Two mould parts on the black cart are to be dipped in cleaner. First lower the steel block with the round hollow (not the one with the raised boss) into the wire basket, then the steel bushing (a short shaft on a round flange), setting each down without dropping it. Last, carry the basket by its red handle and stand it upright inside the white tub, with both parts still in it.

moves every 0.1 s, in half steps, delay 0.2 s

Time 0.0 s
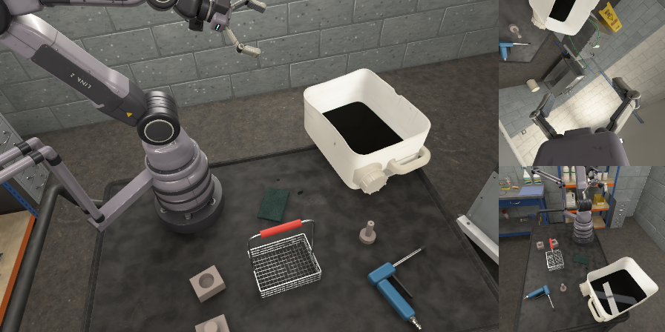C548 R498582414587550507516460590092

hold
R504502498504504500500
R508508495510508504500
R516516489519516507500
R525524483530524509500
R532530473540534509500
R536538462548544510500
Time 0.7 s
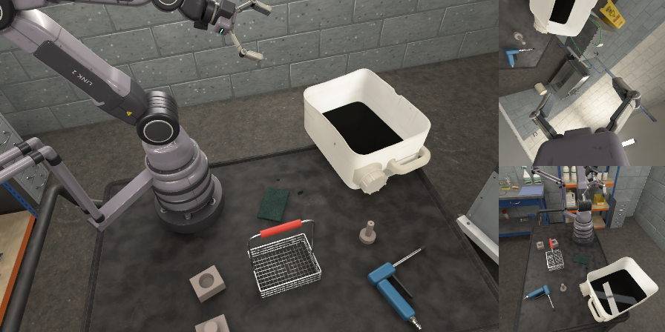C548 R501585412585553504528449581092

R537540453551548509500
R536542447551550506500
R533542440549552505500
R527542435547556504500
R521542430547556501500
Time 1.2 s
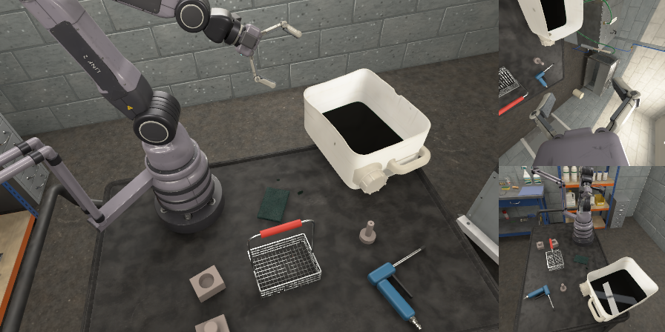C548 R510596399581559493558425532092

R517544425543558499500
R513544420543560496500
R505544418541560495500
R496546417538560493500
R489548413538562493500
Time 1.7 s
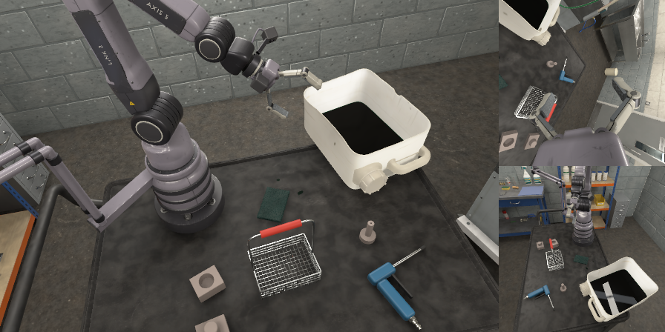C548 R514608380573564477556424468092

R482548413535564494500
R476548411531566492500
R467550410530566490500
R459552412528566489500
R450554418525568490500
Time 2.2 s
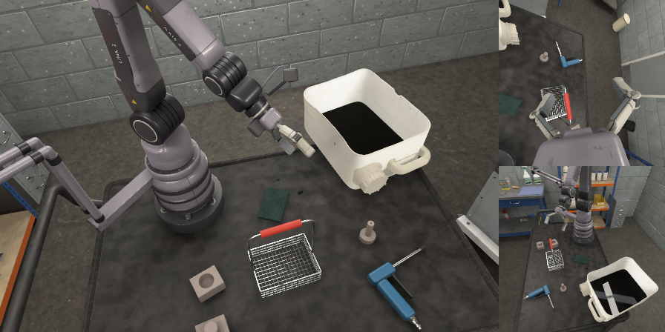C548 R509620357559569458517438423092

R442554420523570491500
R434554425521570490500
R429554429519570488500
R420554435515568491500
R412554441514570492500
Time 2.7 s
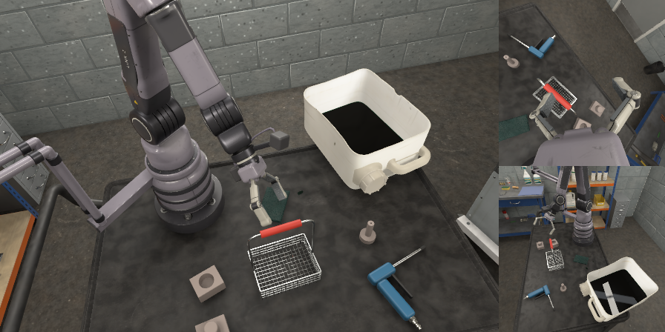C548 R493634337535574443460457419092

R408554451513572491500
R407554460510572492500
R413556473511572490500
R426558486512570489500
R447560502511568486500
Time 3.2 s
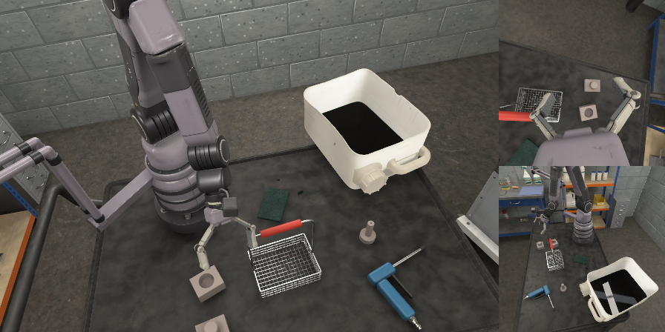C548 R470649325502580440414470458092

R466564512512568481500
R482566521511570479500
R492566528510570480500
R493566533507570481500
R492564535505570484500
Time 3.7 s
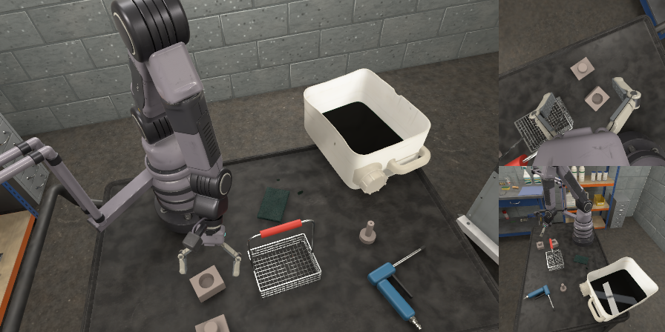C548 R461665328482587454402488516092

R490562539501570487500
R489560540500572488500
R487554539498566492500
R487546535498558496500
R490536527497544498500
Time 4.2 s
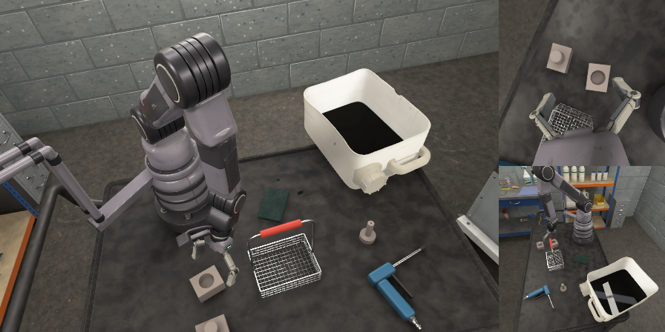C548 R458681338468590471430498572092

R494524520497530498500
R496512510498516499500
R498504503
R500500500500502500500
hold
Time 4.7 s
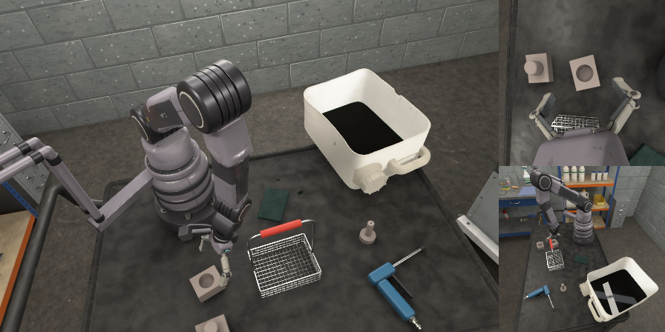C548 R456687343462590478450500587092

R500500500
hold
hold
R497510498
R490524496
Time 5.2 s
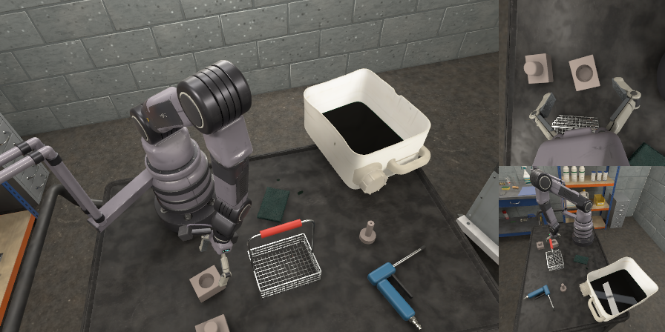C548 R456687343462590478450500587092

R483542494
R477558492
R477562492
R481554493
R485540493
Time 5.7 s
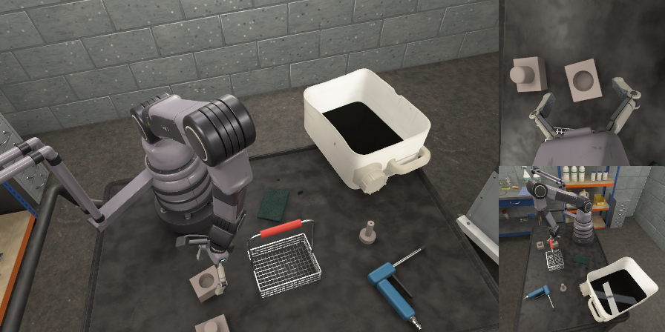C548 R452699341462590478450500587092

R489526495
R495514497
R498506499
hold
R500500500500500500460
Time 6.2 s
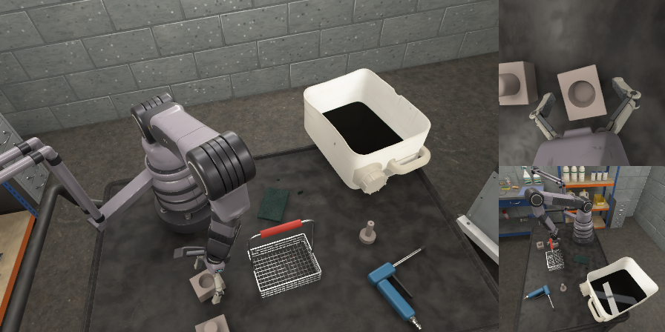C548 R450705340463590478450500587092

R500498500500500500460
R500500500500500500460
R500500500500500500460
R500500500500500500460
R500500500500500500466
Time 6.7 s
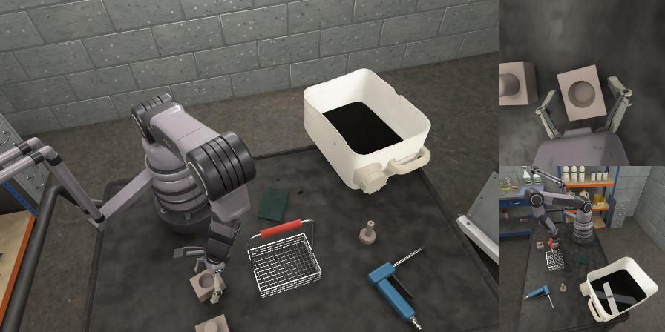C548 R450705340463590478450500587073

hold
R500500500
hold
hold
hold
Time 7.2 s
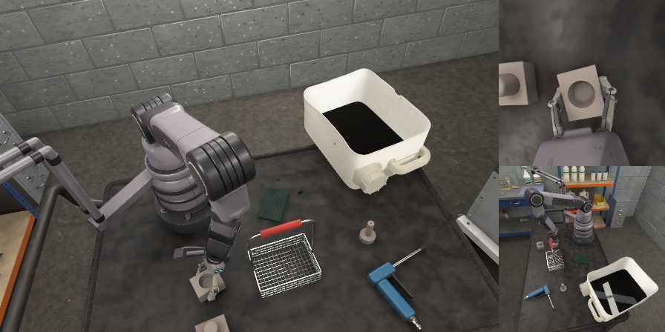C548 R449705340463590478450500587055

hold
R500490500
R502480501
R506462509500496500500
R513450520500490500500
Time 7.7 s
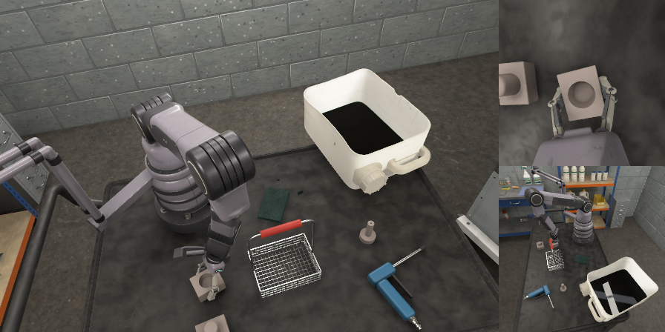C548 R450704340463590478450500587055

R531440534500480500500
R550440541500472500500
R570446547500466500500
R584452551500464500500
R584460554500464500500
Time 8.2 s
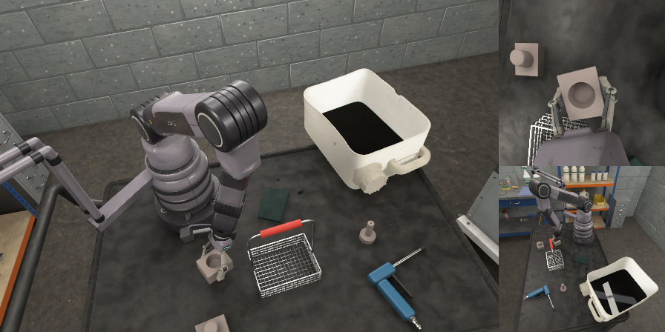C548 R460690349468590471434500575055

R578466552500464500500
R566480542500462500500
R553490529499460502500
R542500515499456502500
R540504504497452501500
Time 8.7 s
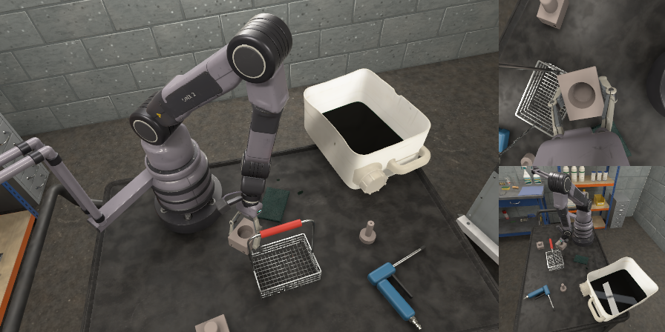C548 R478684360478590461413500548055

R536506499497452501500
R534506498497452501500
R535504496497452501500
R535504496496454500500
R533504497496456500500
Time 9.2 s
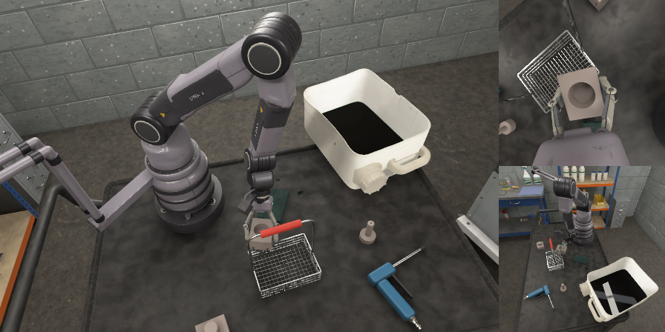C548 R488686360497589454400500506055

R530504498497460501500
R523502498498470499500
R514498500498480499500
R507496500500490500500
hold
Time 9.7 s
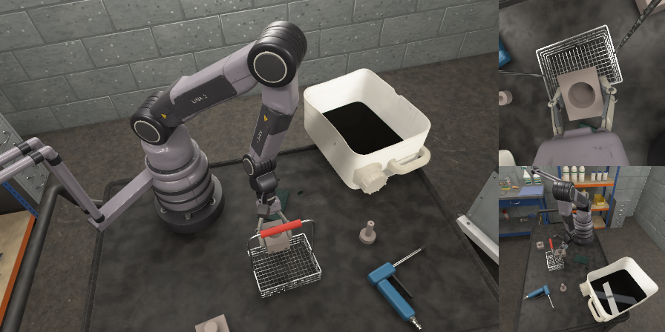C548 R495688359512587453403500475055

hold
R499496502
R500496500
R499498490
R499502476
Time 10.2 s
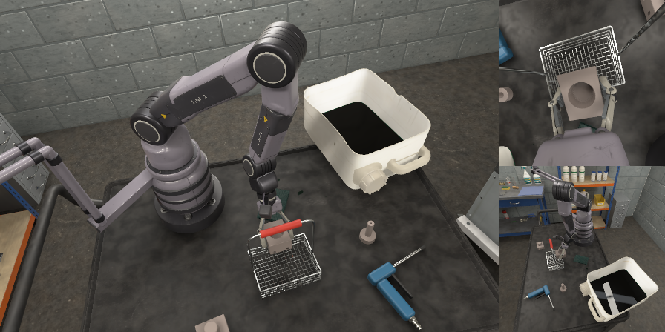C548 R496688359513587453404500474055

R495506459
R496510447
R497520453502500501500
R500530467503500502500
R499540483504500500500
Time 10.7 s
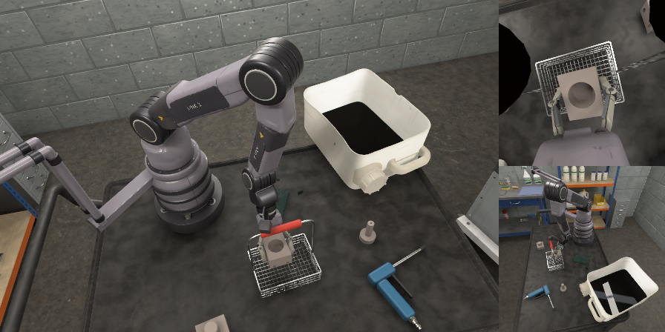C548 R495691349513588454404500474055

R499546494506500502500
R500542500
R500534500504500500500
R499522502
R499510502
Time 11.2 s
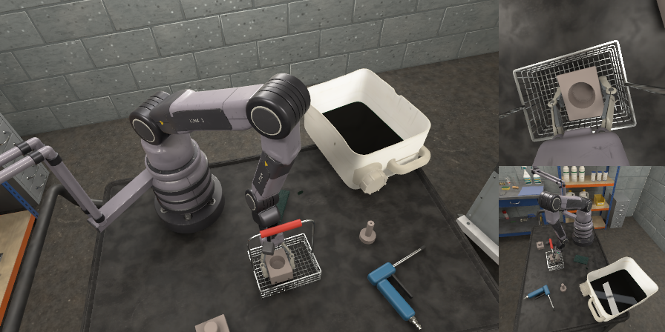C548 R495703346512590457404500474055

hold
R499500502
hold
hold
R500502500499500502510
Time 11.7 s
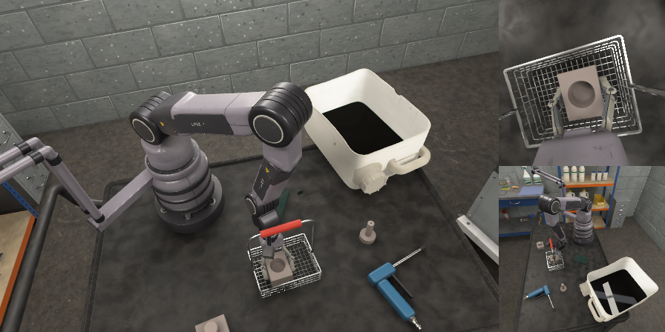C548 R495705347512590458404501474055

R500500500
hold
hold
R500494500
R501484503498500499500
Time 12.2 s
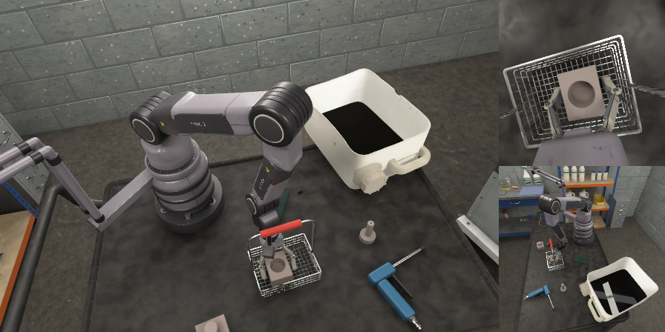C548 R495705347512590458404500474065

R499464509497500498500
R503448514494498498500
R519442526491496499500
R539448539489492498487
R564460552488488497500
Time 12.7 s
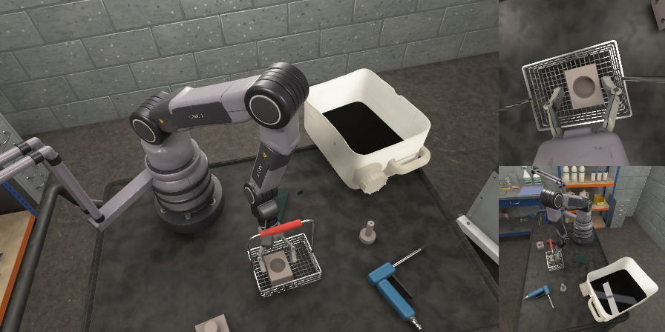C548 R497694350513588454404500472065

R586470562487484499500
R597476564486482496500
R603478561487478494500
R610482551488472492500
R614482541487466491500
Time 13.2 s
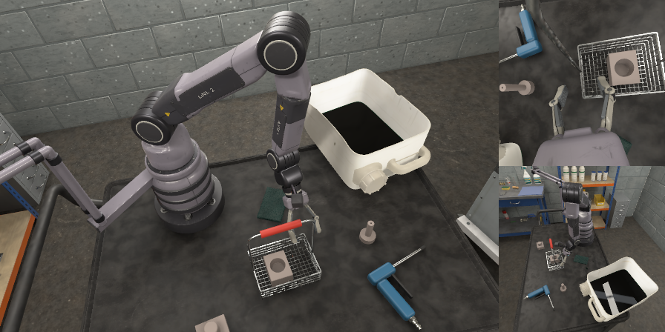C548 R519686365523581446409499458052

R612484533488466490500
R605484529490468489500
R580486523493474493500
R552490514494482494500
R526496507
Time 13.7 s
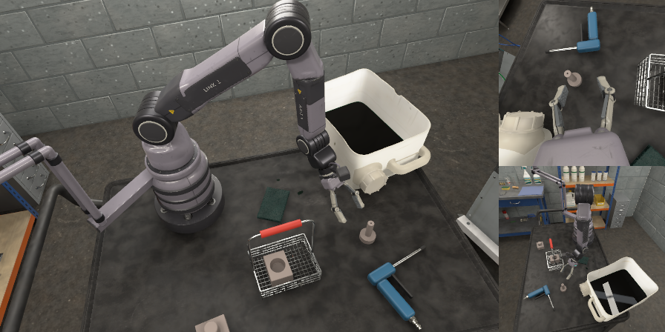C548 R546682373544573448424500435052

hold
hold
hold
hold
R504514493
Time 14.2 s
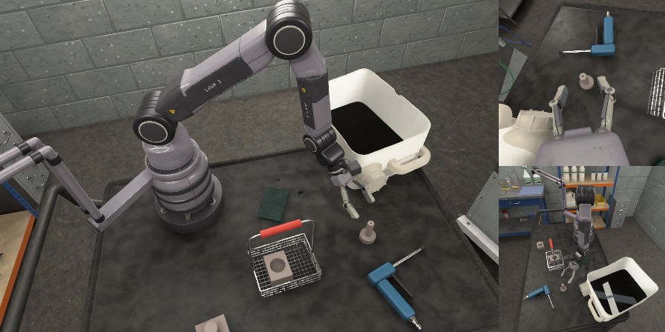C548 R549682374547572449426500432052

R511528486
R519544481
R522554476
R522552476
R520542480
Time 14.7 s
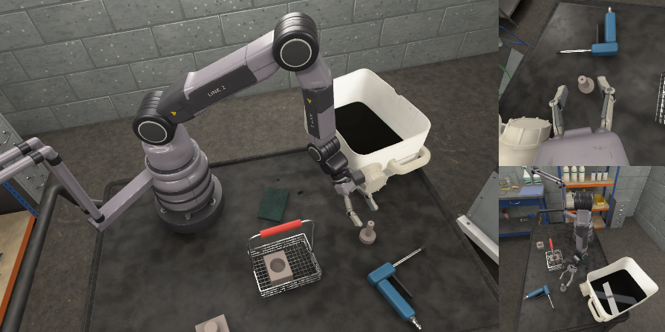C548 R552690371547572449426500432052

R514528485
R509518489500498500500
hold
R501502498
hold
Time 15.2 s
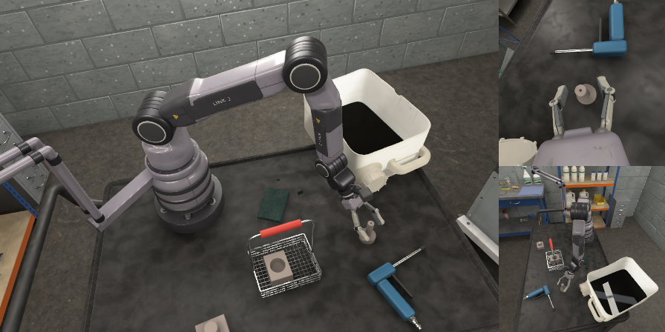C548 R556697367547572449427500432052

R500500500500500500460
R500500500500500500460
R500500500500500500460
R500500500500500500460
R500500500500500500460
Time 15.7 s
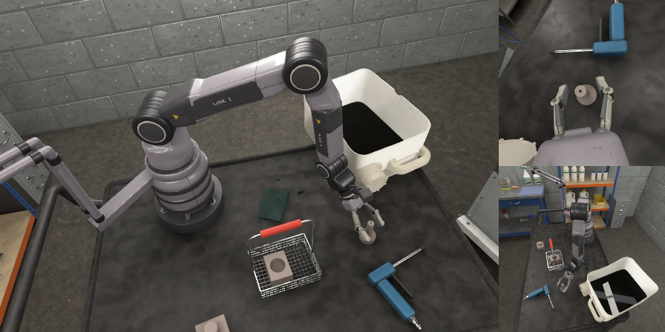C548 R556697367547572449427500432041

hold
hold
hold
hold
hold
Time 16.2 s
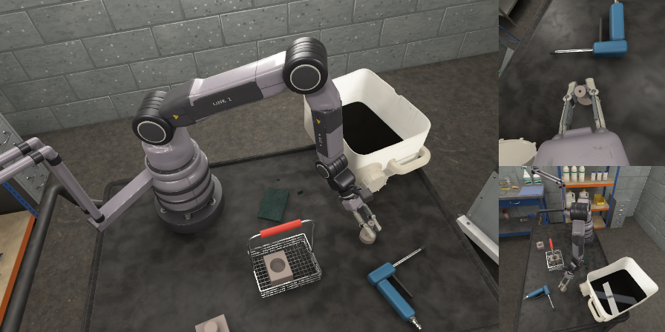C548 R556697367547572449427500432015

hold
hold
R500490500
R497480501
R492466502500504500500
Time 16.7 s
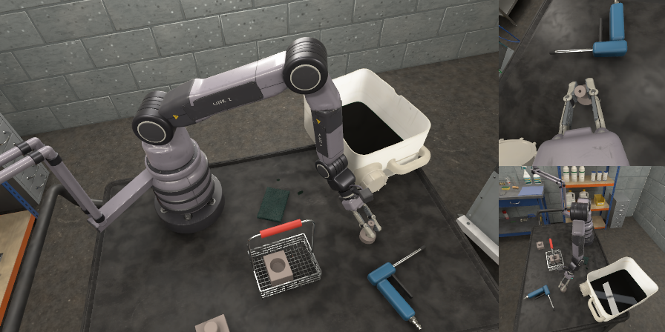C548 R556697367547572449427500432014

R478456505500506500500
R453452510500512500500
R430454513500518500500
R412458515500524500500
R398462518500528500500
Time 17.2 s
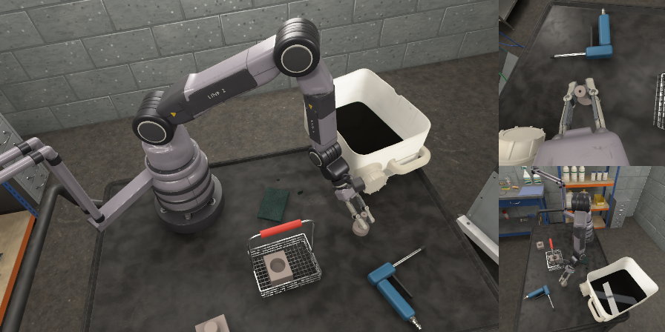C548 R546686369543572446421500438014

R391470518500528500500
R389480517500528500500
R388488516500530500500
R395496512500528500500
R411502498499524502500
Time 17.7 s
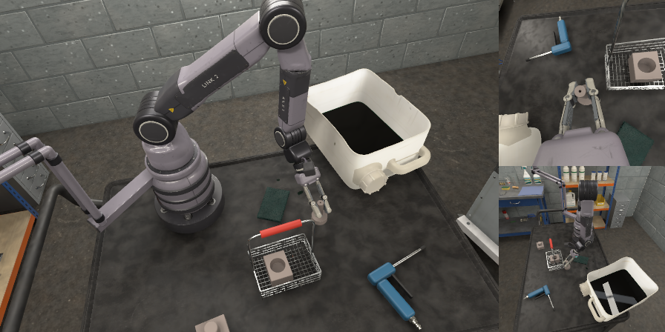C548 R518679373528572437409501460014

R431504485499520502500
R460504477500512500500
R482504477500506500500
hold
R498500496
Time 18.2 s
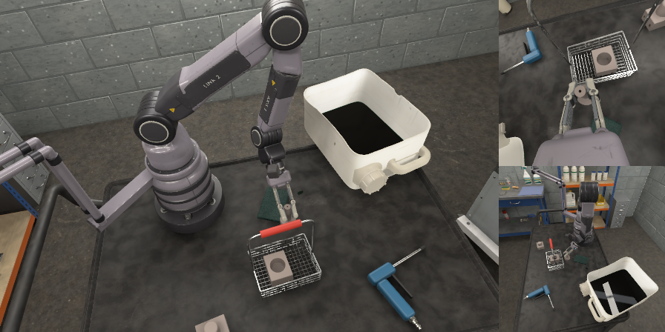C548 R503680370518572433404500473014

hold
hold
R504500490
R508502477
R510504461
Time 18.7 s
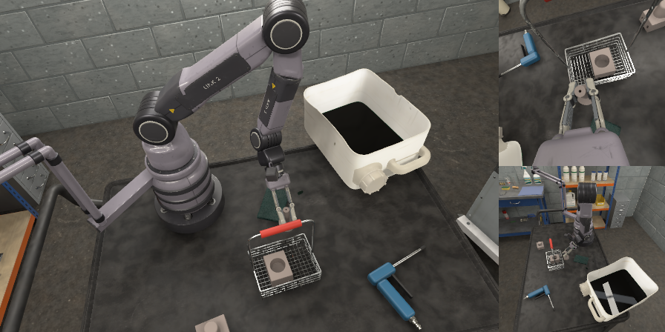C548 R503680369518572433404500474014

R514506452
R514510448
R513516454
R510526466
R506536480
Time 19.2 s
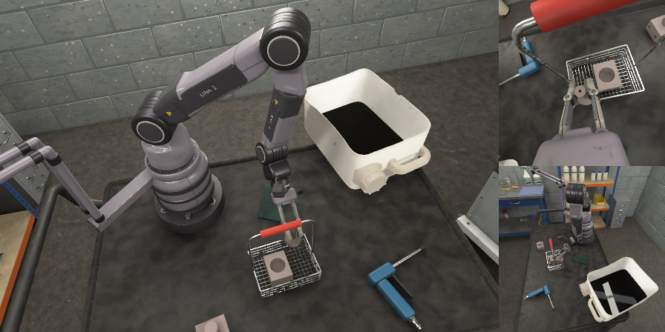C548 R506683357518572433403500474014

R504544490
R499546497
R500540500
R500532500
R500520500
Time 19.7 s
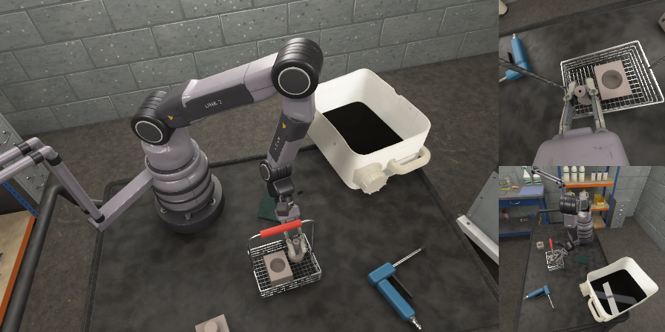C548 R507694354518572433404500474014

R500510500
R499504502500500500500
hold
hold
R500504500500500500512
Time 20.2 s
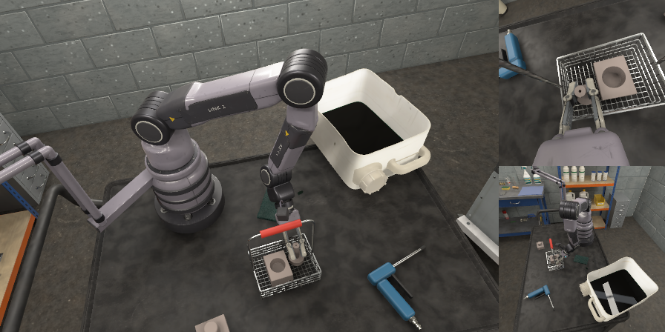C548 R507696354518572433404500474014

R500502500
hold
R499496502
R499492502
R500486504
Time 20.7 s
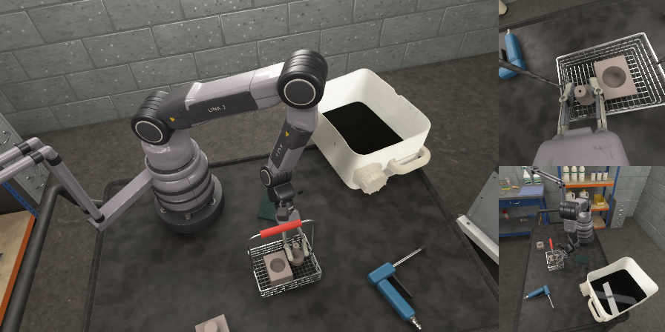C548 R507696354518572433404500474026

R498468506
R496450510501502498500
R492440512503510495500
R487438513504518490500
R483442513507530485500
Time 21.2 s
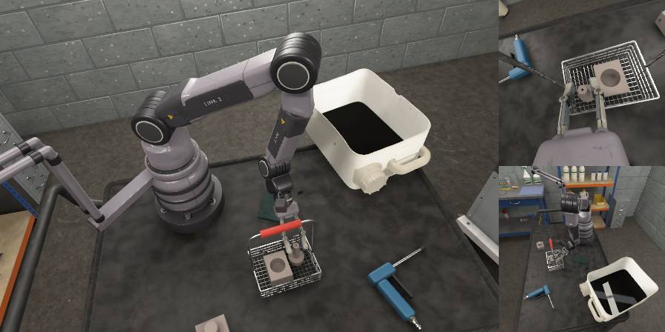C548 R506687356518572433403502477026

R477448509508540479526
R477454507509546475500
R474456507510548473500
R476454508510550473500
R474454507509550475500
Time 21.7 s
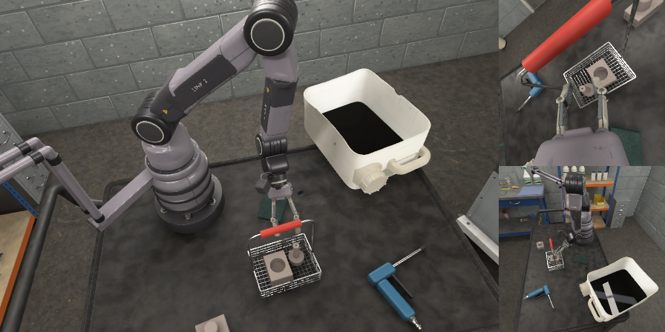C548 R501673359508575434403521512042

R474456507506550475500
R477456507504550474500
R483454504504550474500
R489454498503550473500
R502452489501550472500
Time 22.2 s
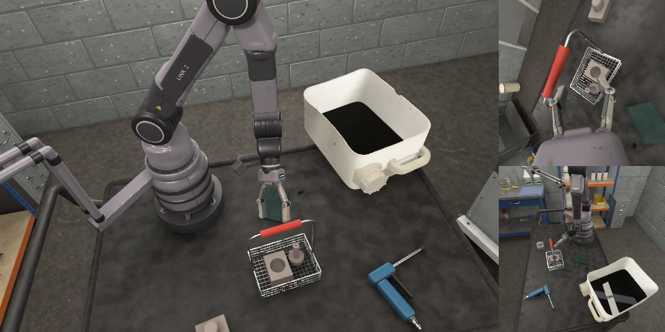C548 R495661360496578437426540554052

R514450483499550471500
R520452480500546474500
R523454479499540476500
R518464483498532480500
R512478489499520487500
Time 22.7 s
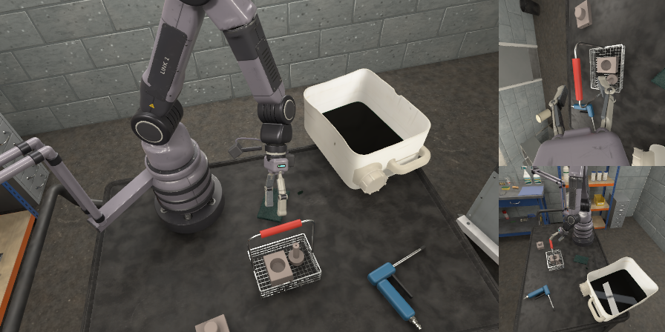C548 R498648356490580441467554578052

R506490494499510494500
hold
hold
R500500500
R500502500
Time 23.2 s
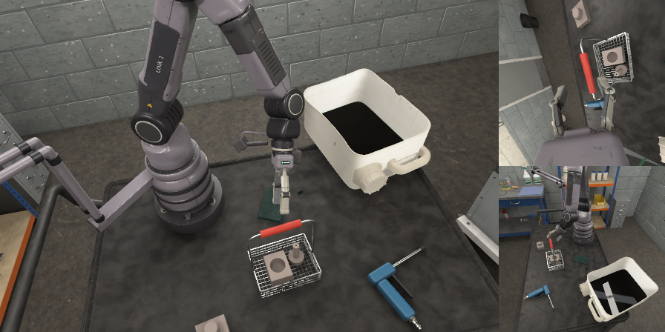C548 R499645354488580441479556580052

R497514493
R495530485
R491548477
R491558473
R491556473
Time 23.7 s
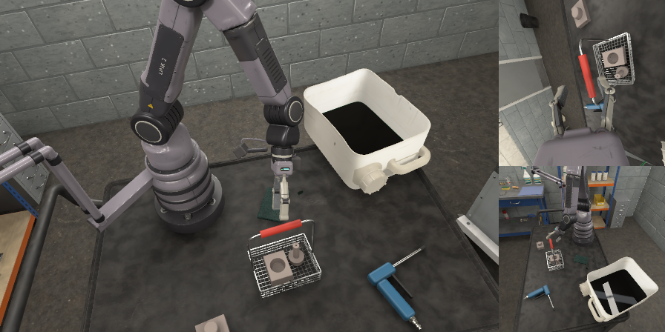C548 R498651352488580441478556580052

R492546476
R495530482
R498518489
R499508494
hold
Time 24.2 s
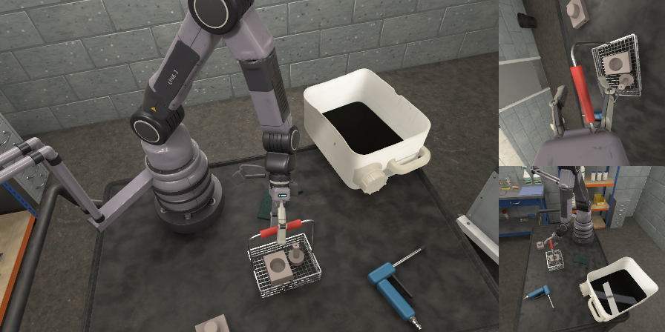C548 R497661346489580441478556580052

R500500500
R500500500500500500460
R500500500500500500460
R500500500500500500460
R500500500500500500460
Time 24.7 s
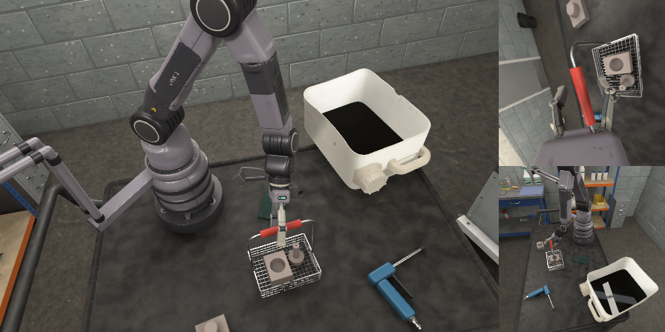C548 R497662346489580441478556580049

R500500500500500500460
R500500500500500500466
hold
hold
hold
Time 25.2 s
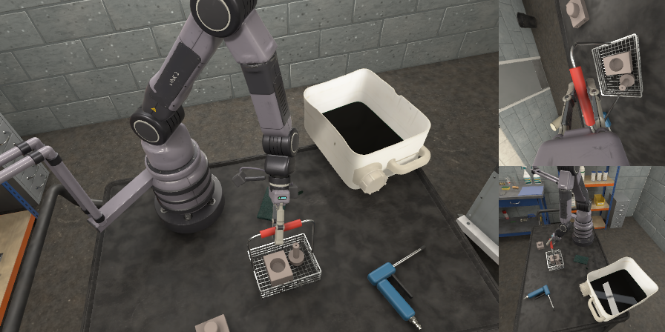C548 R496662346489580441478556580014

hold
hold
hold
R501494498
R501486498
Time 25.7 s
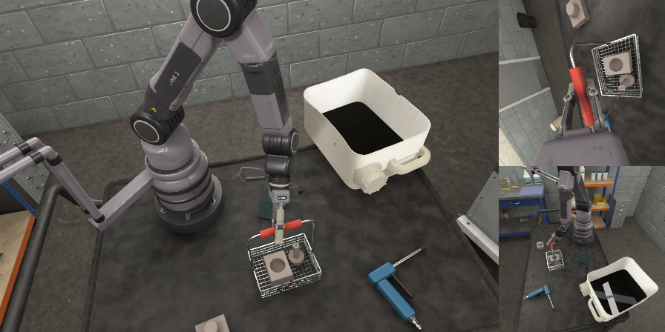C548 R496662346489580441478556580014

R502470501
R503452502500498500500
R508428510500496500500
R512416515498494499500
R519414526499488497500
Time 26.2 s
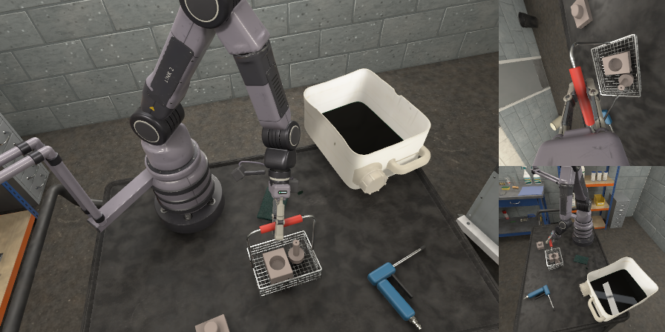C548 R497653347489580441477556580014

R527416536501484498500
R535420549500478500500
R543422558500472500500
R546424565500468500500
R550424567501466498500
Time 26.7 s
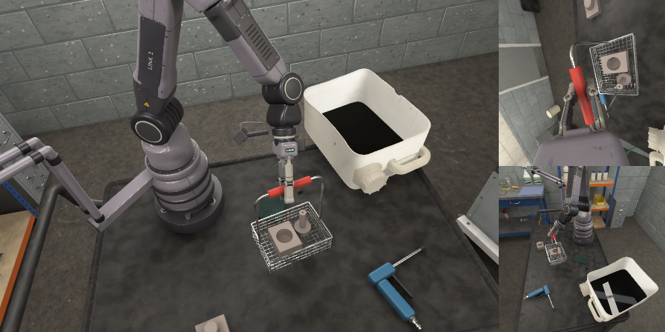C548 R505633357499580439464556574014

R550426567501466498500
R549428569500466500500
R550436570500466500500
R552444571501466498500
R553460574501464498500
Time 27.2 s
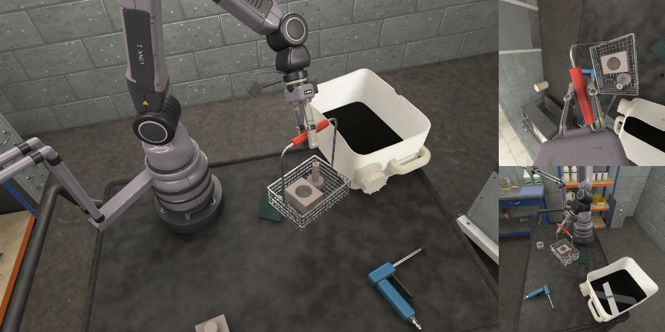C548 R518615375517580442443555560014

R553472577498464499500
R555484578498464499500
R556490576500464500500
R556494576501462498500
R555494578500462500500
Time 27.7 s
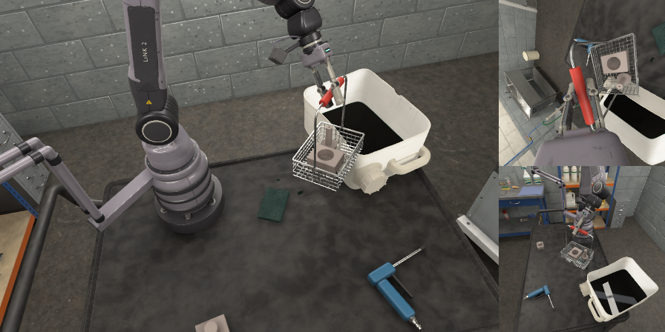C548 R532610394535580451427556539014

R553494577500464500500
R555494578500462500500
R553494577499462497500
R553492577499464497500
R555492578500464500500
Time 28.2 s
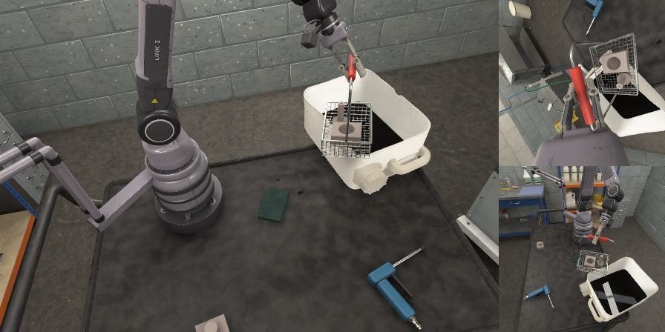C548 R547610415550580466418556512014

R553494577500464500500
R552494578500462500500
R551496573501464498500
R546504565499468497500
R540520556499474497500
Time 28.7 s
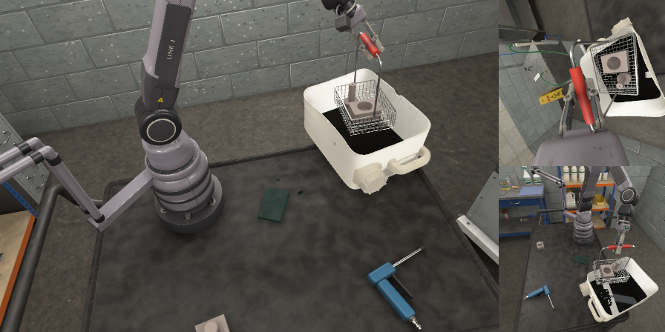C548 R562610435557580484418555484014

R527540539498482499500
R517558522500490500500
R508574510500494500500
R502584504
R497584501
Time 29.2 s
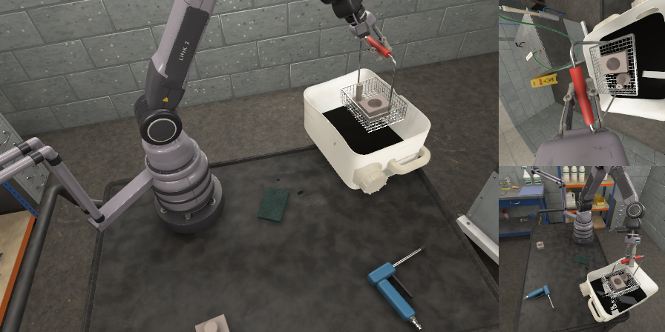C548 R569623444560580493422556472014

R496578500
R497574501
R497568501
R496558500
R494552501
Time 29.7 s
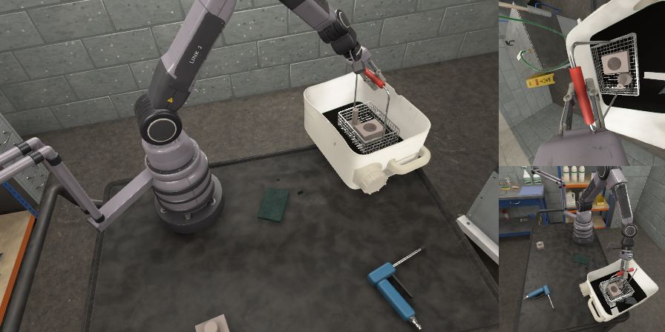C548 R569645444560579493423557471014

R496546500499500502500
R497538501
R498526499
R496518500
R496510500
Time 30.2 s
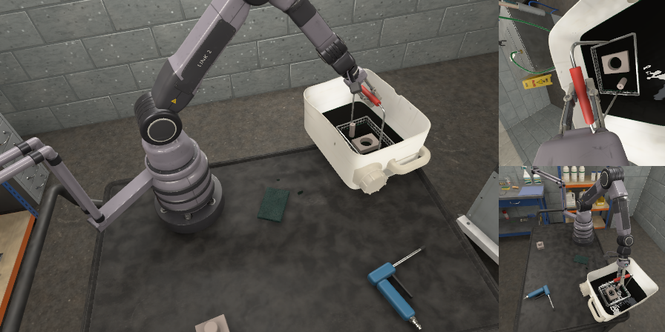C548 R569658444560580493422556471014

R496508500
hold
hold
R498504499
R498506499
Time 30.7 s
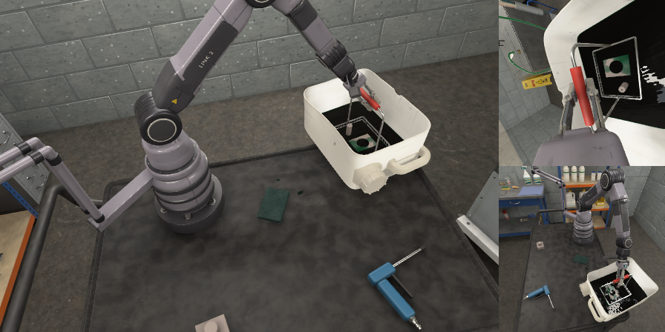C548 R569659444560580494422556472014

R497506501
hold
hold
R498508503499500502536
hold
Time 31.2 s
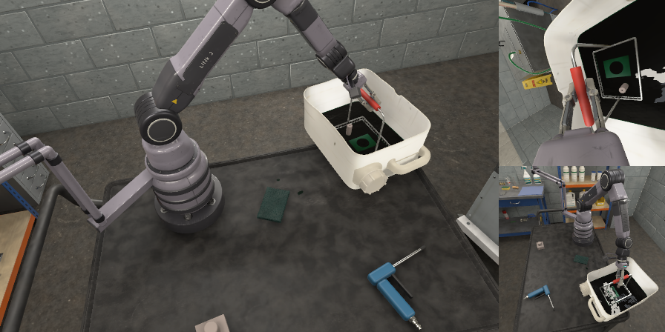C548 R569660444560579493422556472014

R498506503
R498500499
R496496500
R490490501
R480476502
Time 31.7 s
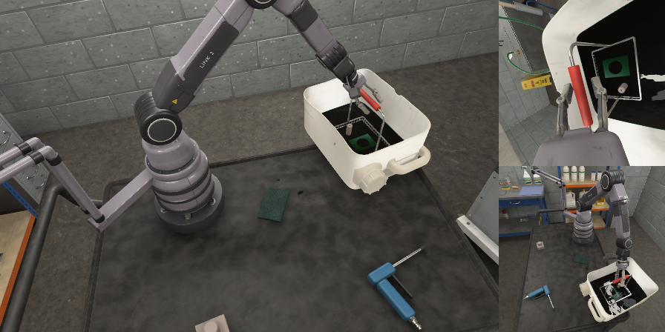C548 R568660444560580493422556471042

R472460503500500500540
R465440504500500500540
R460428503500500500540
R459424505
R459426505
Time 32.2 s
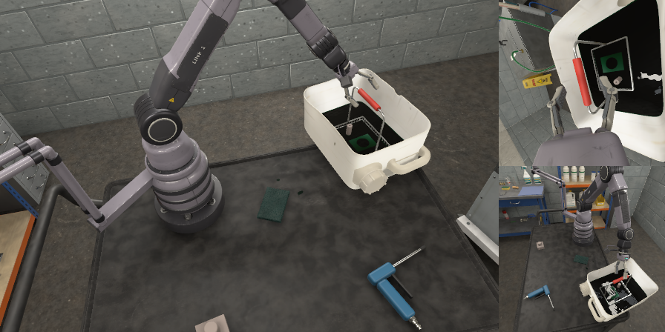C548 R561648445560580493422556471065

R467444503
R478462500
R490482501
R497494501
hold
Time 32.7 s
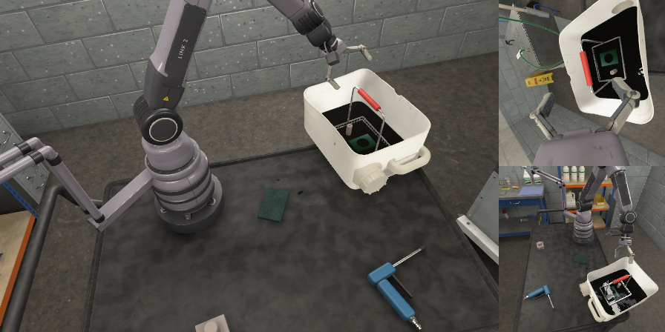C548 R553635446560580493422556471091

hold
hold
hold
hold
hold
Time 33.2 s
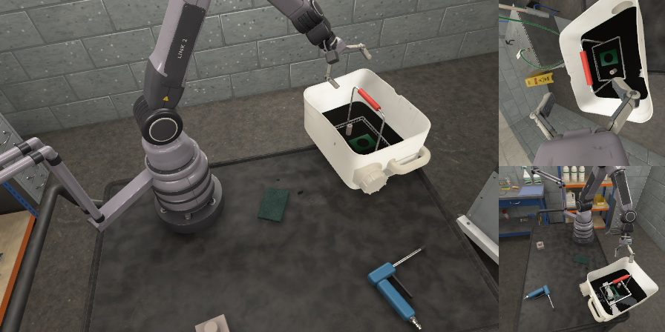C548 R553635446560580493422556471091

hold
hold
hold
hold
hold
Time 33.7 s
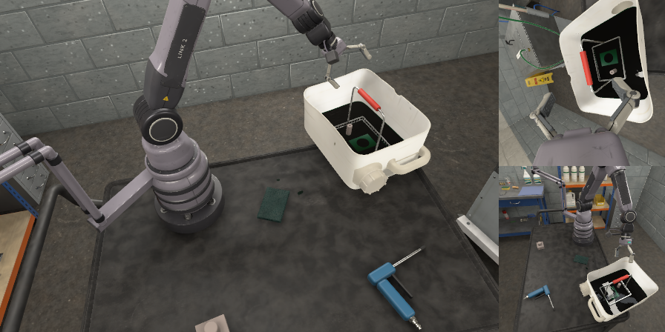C548 R554635446560580493422556471091

hold
hold
hold
hold
hold
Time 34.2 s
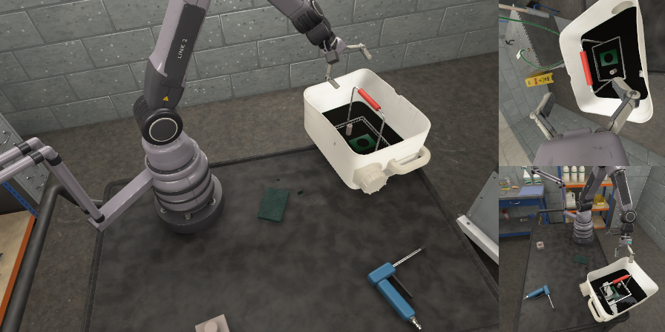C548 R554635446560580493422556471091

done
